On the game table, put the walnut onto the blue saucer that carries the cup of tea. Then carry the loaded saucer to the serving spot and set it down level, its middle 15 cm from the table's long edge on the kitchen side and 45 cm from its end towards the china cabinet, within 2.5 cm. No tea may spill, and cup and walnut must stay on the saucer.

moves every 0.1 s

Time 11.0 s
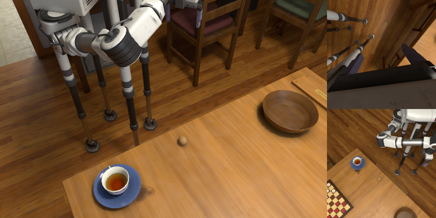C549 R517641479503600505592499462110e470613404

R500500500500500500460
R500501498500501499460
R500503495500503499460
R499506490500507498500
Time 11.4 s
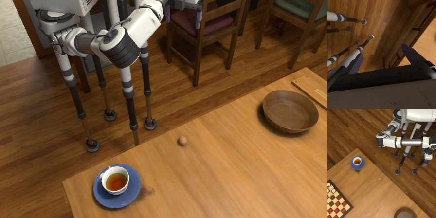C549 R517642477505600505591498459105e469614403

R499509485501512496500
R499513478501517493462
R499517471501521492500
R498519467501524491500
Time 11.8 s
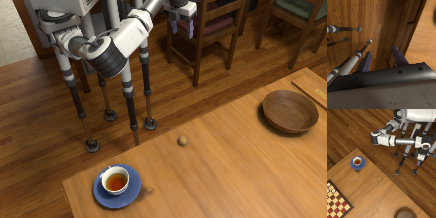C549 R517648467516599504576490436060e460615395

R498519465501525491500e467509474
R498520464501526490500
R498520464501526490500
R497519464501525491500
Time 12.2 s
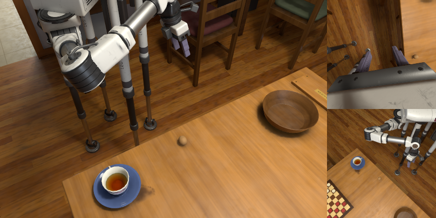C549 R516656452531595497545483412060e446618385

R497519465501525491500
R498520464501525491500e471510486
R497520464501525490500e473510489
R497519464501526490500e474509490
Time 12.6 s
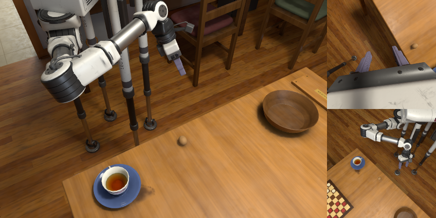C549 R515665437541590485507481402060e433622379

R496519464501526490500e476509492
R496519463501525491500
R496519463501525491500
R496519463501526491500
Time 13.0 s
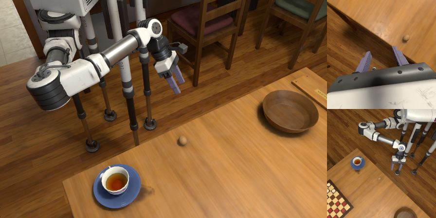C549 R513673421545585471468485406060e423626376

R495520463501526491500
R495520463500526491500
R495519464500525490500
R496520466501523491500
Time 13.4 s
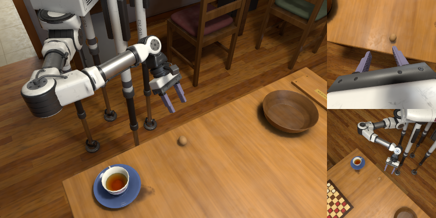C549 R511681405542579456434493425060e418631374

R497522468501521492500
R499522473500517494500
R501521478500512496500
R502518484500506498500
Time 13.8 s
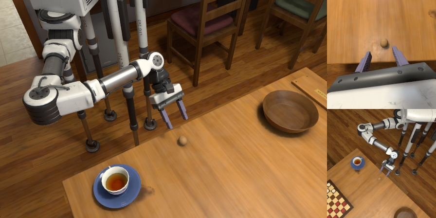C549 R511690394538576448419500441060e416638373

R503514490500503499500
R503509495
R502505498
hold
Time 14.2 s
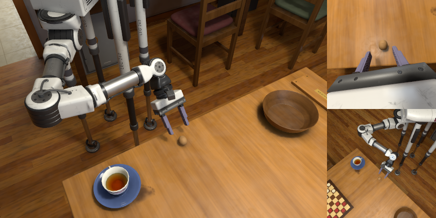C549 R512694392537576447418500442060e416641373

hold
R501500500
R501503498
R502506494
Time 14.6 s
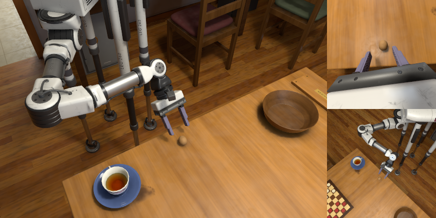C549 R513695392537576447418500442060e416641373

R503511489
R505516485
R506517485
R506515488
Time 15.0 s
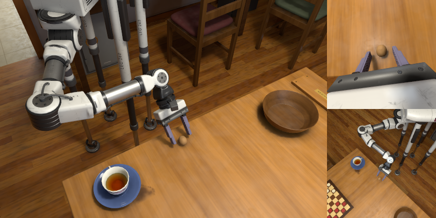C549 R515701386537576447418500442060e415644373

R505510492
R503506496
hold
hold
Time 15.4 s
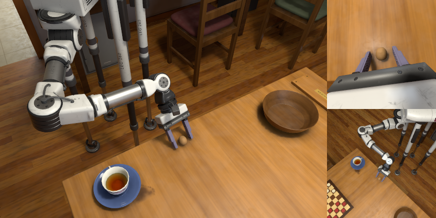C549 R516703384537576447418500442060e416646373

hold
R500500500500500500460
R500500500500500500460
R500500500500500500460
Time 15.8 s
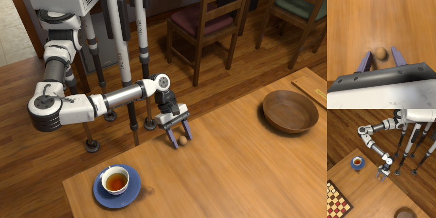C549 R516703384537576447418500442055e415646373

R500500500500500500460
R500500500500500500460
hold
hold
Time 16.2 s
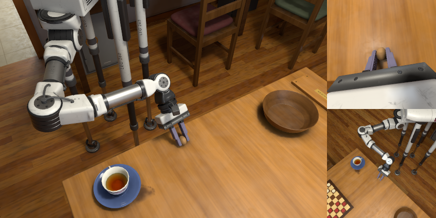C549 R516703384537576447418500442025e415646373

hold
hold
hold
R499497500
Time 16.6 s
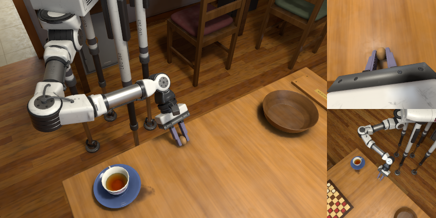C549 R516703384537576447418500442024e415646373

R497492499500501500500
R493486496500504500500
R489481493500508500500
R481478489500513500500
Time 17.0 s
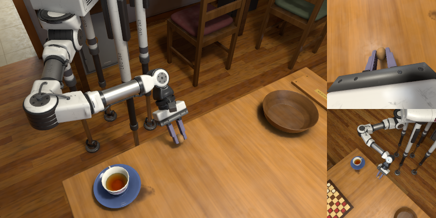C549 R513698383534576445415500447024e414643373

R473477485500518500500
R466480482500523500500
R462484480500526501500e491480501
R459488478500528501500e490463503
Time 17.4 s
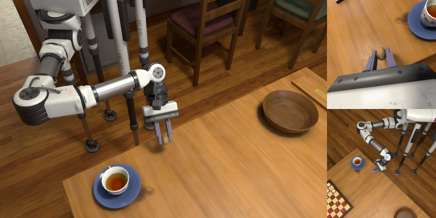C549 R497689374513576437402500481024e409638373

R458490477500529501500e491454506
R458492479500529500500e490461507
R459496480500528501500e490478505
R463500482500525501500e492482505
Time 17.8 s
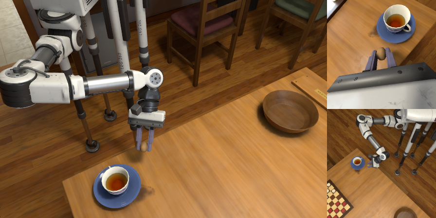C549 R480686365486576437402500522024e405623375

R468503484500522501500e492486504
R476503488499516500500e493494502
R484504492500511500500e495501500
R492503495500506500500
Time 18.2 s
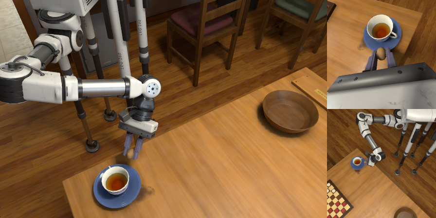C549 R471688361472576442410500543024e402620376

R497501498
R499500500
hold
hold
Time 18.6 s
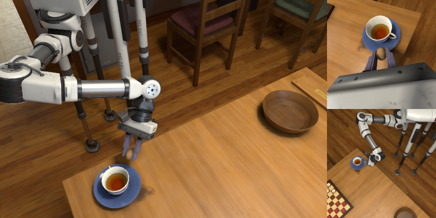C549 R470688360472576442410500543024e402620376

R499503498
R497506496
R495510493
R493514490
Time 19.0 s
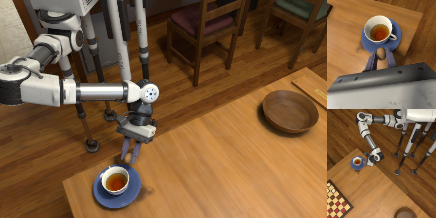C549 R469690359472576442410500543024e400621376

R492517489
R492516490
R495512492
R497509494
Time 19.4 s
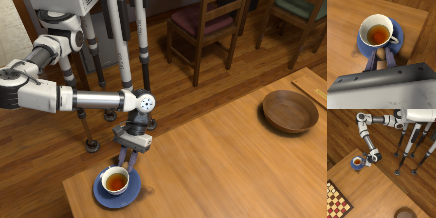C549 R466697355472576442410500543024e398624375

R499506497
R499503498500500500514
hold
hold
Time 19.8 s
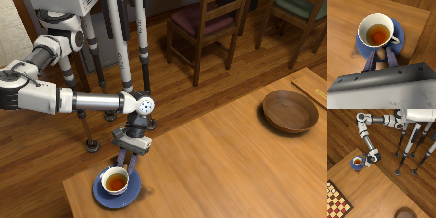C549 R466698353472576442410500543037e397625375

hold
hold
hold
R501498502
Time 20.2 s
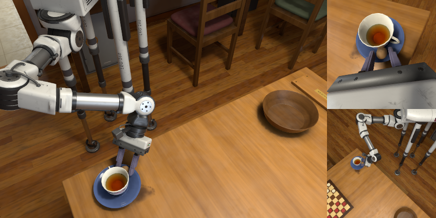C549 R466698354472576442410500543038e397625375

R502495504
R502489507500499498500
R500484511501498496476
R495480514502496491500
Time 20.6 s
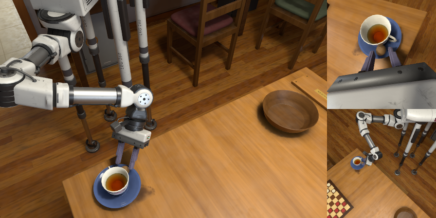C549 R466693357477578442409503541037e396623376

R490479515503493486500
R484479515505491480500
R480481513506489477500
R477484508505488475500
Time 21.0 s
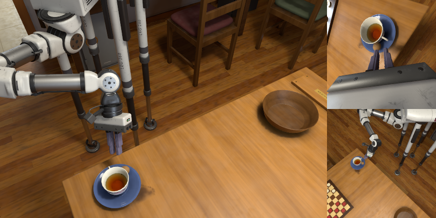C549 R459684363509584446408528529014e369623384

R477488503505487475500
R477494496506487475500
R477498490506488475500
R478504486505488475500
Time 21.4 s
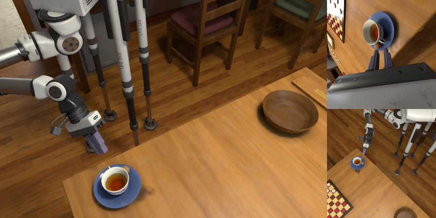C549 R450682362543579456418554518014e337641407

R481510483505488475500
R485518479505488475500
R488523476504488475500
R490525477503489477500
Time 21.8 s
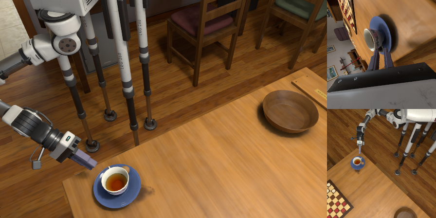C549 R443689353575560472441580510014e329667425

R492523481503490481500
R495517487503493487500
R498510492501496492500
R499504497500498497500
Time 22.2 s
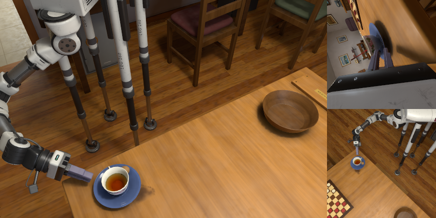C549 R440696347589543483458590508014e335685429

R500502499
hold
hold
hold
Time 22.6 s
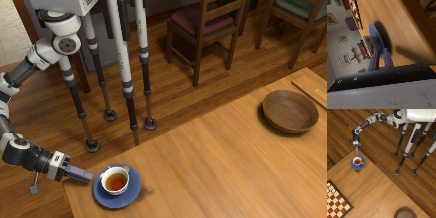C549 R440697346589542483458591508014e336686429

R501501500
R503503500
R506506500
R509508500
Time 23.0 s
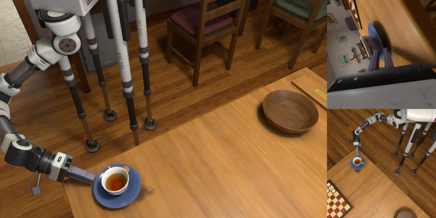C549 R442699346589542483458591508014e336686428

R510507499
R509505498
R509504498
R509503499
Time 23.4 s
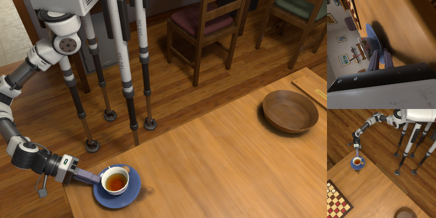C549 R446701346589542483458591508014e338687426

R507502499
R504501499
hold
hold
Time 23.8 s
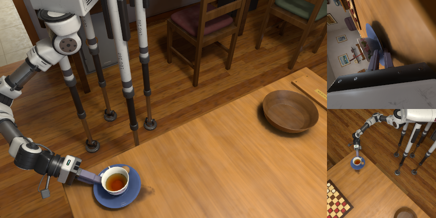C549 R448701345589542483458591508014e338687425

hold
R500500500500500500486
hold
hold
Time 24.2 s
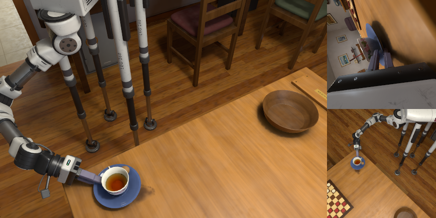C549 R448701345589542483458591508014e338687425

hold
hold
hold
hold
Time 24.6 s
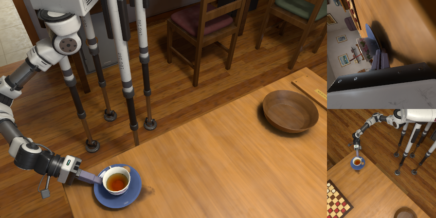C549 R448701345589542483458591508002e338687425

hold
R500500501500500499500
R500499501
R500498500500500497500
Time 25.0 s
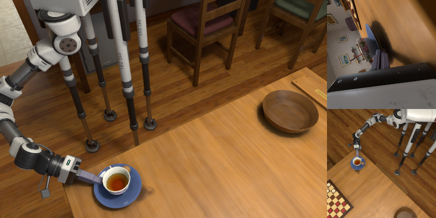C549 R448701346589542483459591508002e338688425

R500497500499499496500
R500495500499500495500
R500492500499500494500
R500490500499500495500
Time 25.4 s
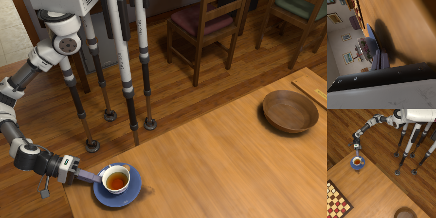C549 R448699346592536483465593507002e339691427

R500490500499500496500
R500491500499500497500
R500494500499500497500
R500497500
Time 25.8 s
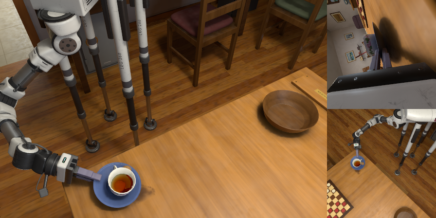C549 R448696346593533483468594506008e340692427

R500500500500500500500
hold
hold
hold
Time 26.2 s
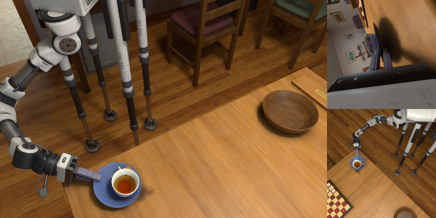C549 R447696346593533483468594506011e340692427

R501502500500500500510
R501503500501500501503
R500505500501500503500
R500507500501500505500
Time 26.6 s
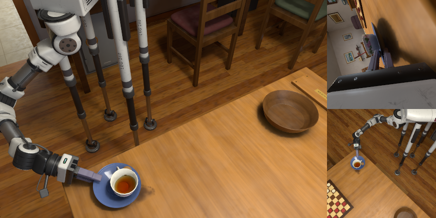C549 R447698346592536483465593507014e339691427

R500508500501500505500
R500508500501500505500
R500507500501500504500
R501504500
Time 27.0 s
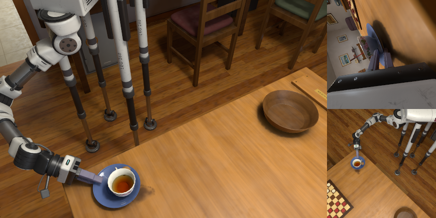C549 R447701346589542483459591508014e338687425

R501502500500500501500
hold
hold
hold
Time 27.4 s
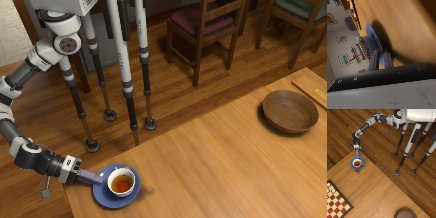C549 R448701346589542483458591508014e338687424

hold
hold
hold
hold
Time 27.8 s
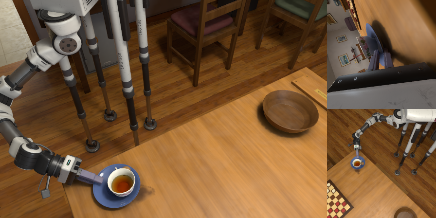C549 R448701346589542483458591508014e338687424

hold
R500500500500500500486
hold
hold
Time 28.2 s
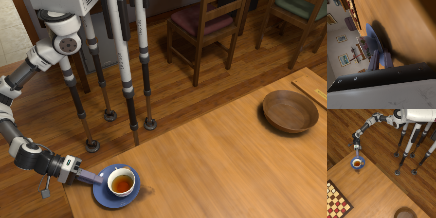C549 R448701346589542483458591508009e338687424

hold
hold
hold
hold
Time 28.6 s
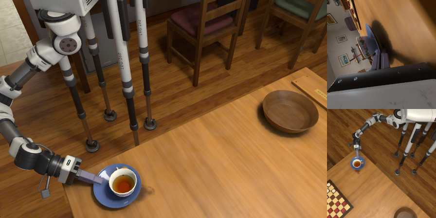C549 R448701346589542483458591508003e338687424

hold
R500500500500500499500
R500499500
R500498500499500497500
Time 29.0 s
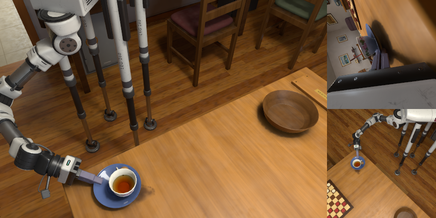C549 R448701345589541483459591508003e338687425

R500497500499500495500
R500497500499500494500
R500497500499500493500
R500498500499500494500
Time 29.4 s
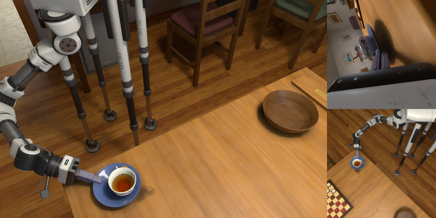C549 R447700346592536483464593507003e339691427

R501500500499500495500
hold
R501501500
hold
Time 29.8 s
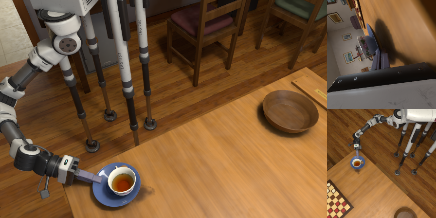C549 R447700346592535483465594506003e340691427

hold
R501500500
R501499500
R502498501
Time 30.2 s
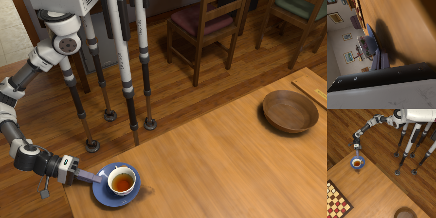C549 R447699346592535483466594506003e340692427

R504496501
R507493502
R510491504e503502498
R514491506e503500496
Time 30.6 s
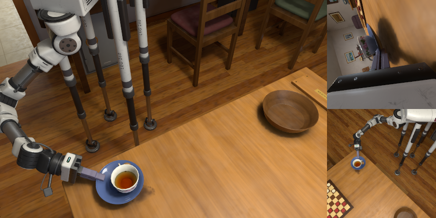C549 R451697347593533483467594506003e340692427

R519492508e503499494
R525494511e504499491
R529496512500500498500
R532498514
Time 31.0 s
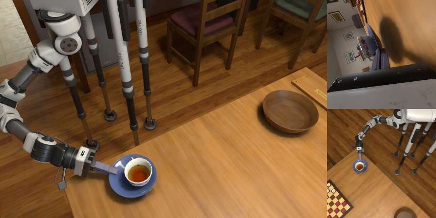C549 R462695351593533482468594506003e342691423

R534498515
R535499515
R535499515
R535499515e514498481
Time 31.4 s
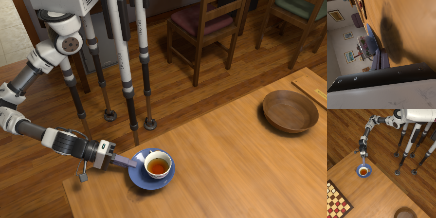C549 R477696358593533482468594506003e345688415

R536498516e517501481
R536499515e520506482
R535499515e523511485
R535499515e527516488
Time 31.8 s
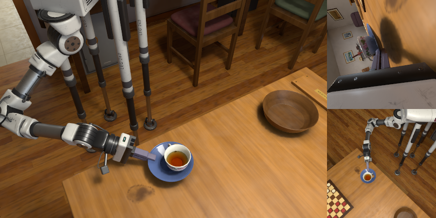C549 R492695364593533482468594506003e353690407

R535499516
R535499515
R533499514
R530501513500499500500
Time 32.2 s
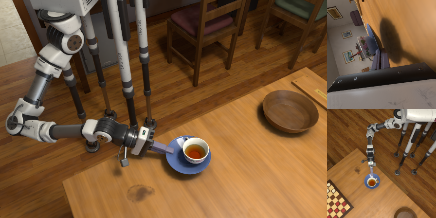C549 R507696370593533482468594507003e366698403

R526503511
R521504509500500500500e520508495
R516504507500500501500
R510505505500500502500
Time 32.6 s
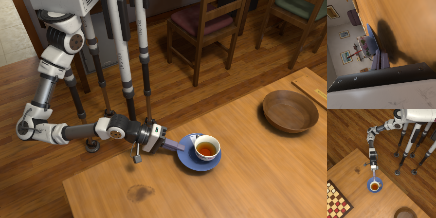C549 R515698373592536483465593507003e375701400

R507506503500500502500
R504505502500500502500
R502504501500500502500
R500502500500500502500
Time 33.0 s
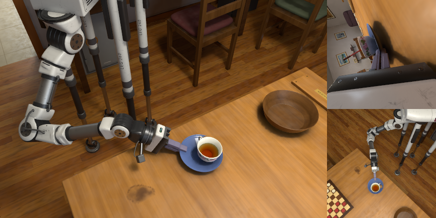C549 R517700374590540483460592507003e378701399

R500501500
R500501501500500501500
hold
R500501500
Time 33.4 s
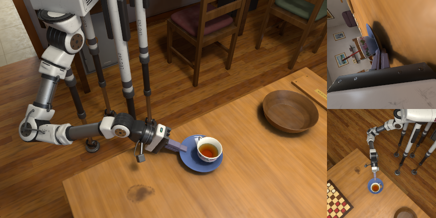C549 R517701374589541483459591507003e379701399

hold
hold
hold
R500501500501500501512
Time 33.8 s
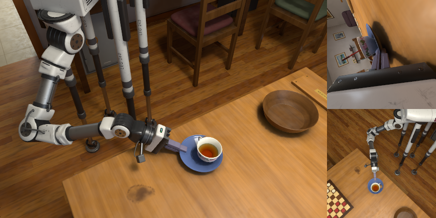C549 R517701374589541483459591507003e378701399

hold
hold
hold
hold
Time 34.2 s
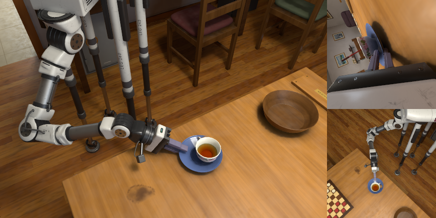C549 R517701374589542483459591508015e379701398

hold
R498499501
R495498501
R491497502
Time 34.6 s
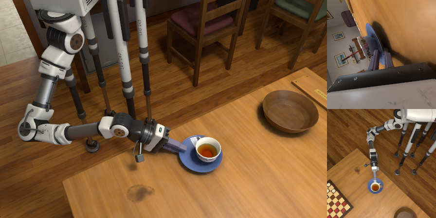C549 R515700374589542483459591508015e378701399

R487496502500500501500
R485492502500500503500
R485487503501500505500e490483492
R485478503502500510500
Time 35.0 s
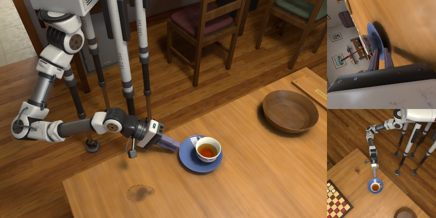C549 R510697375587546483455589509015e373697398

R485470502503500515500
R486467502503500517500
R487468503503500517500
R490475502503500513500
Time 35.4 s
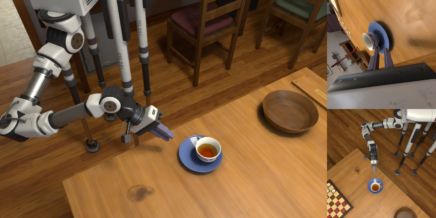C549 R503682376573567486434574512015e376678386

R494484501502500508500
R497493500501499504500
hold
R500500500500500500500
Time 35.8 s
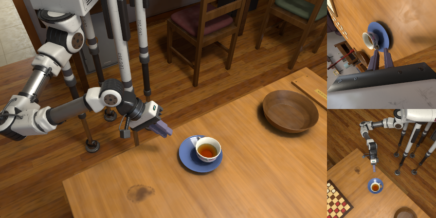C549 R502680377569571487430571513015e377671382

hold
hold
hold
hold
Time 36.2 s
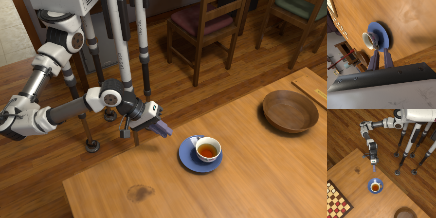C549 R502680377569571487431571513015e377671382

hold
hold
hold
hold
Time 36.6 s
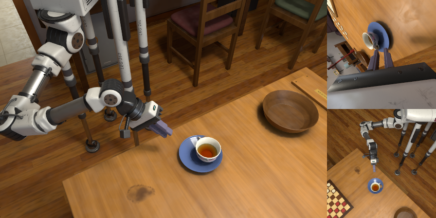C549 R502680377570571487431571513015e377671382

hold
hold
hold
hold
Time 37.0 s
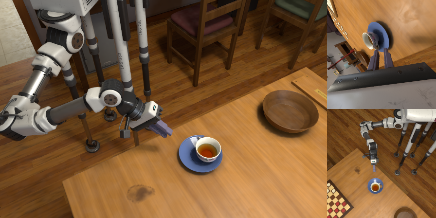C549 R502680377570571487431571513015e377671382

hold
hold
hold
hold
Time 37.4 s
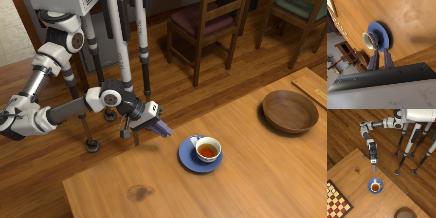C549 R502680377570571487431571513015e377671382

done
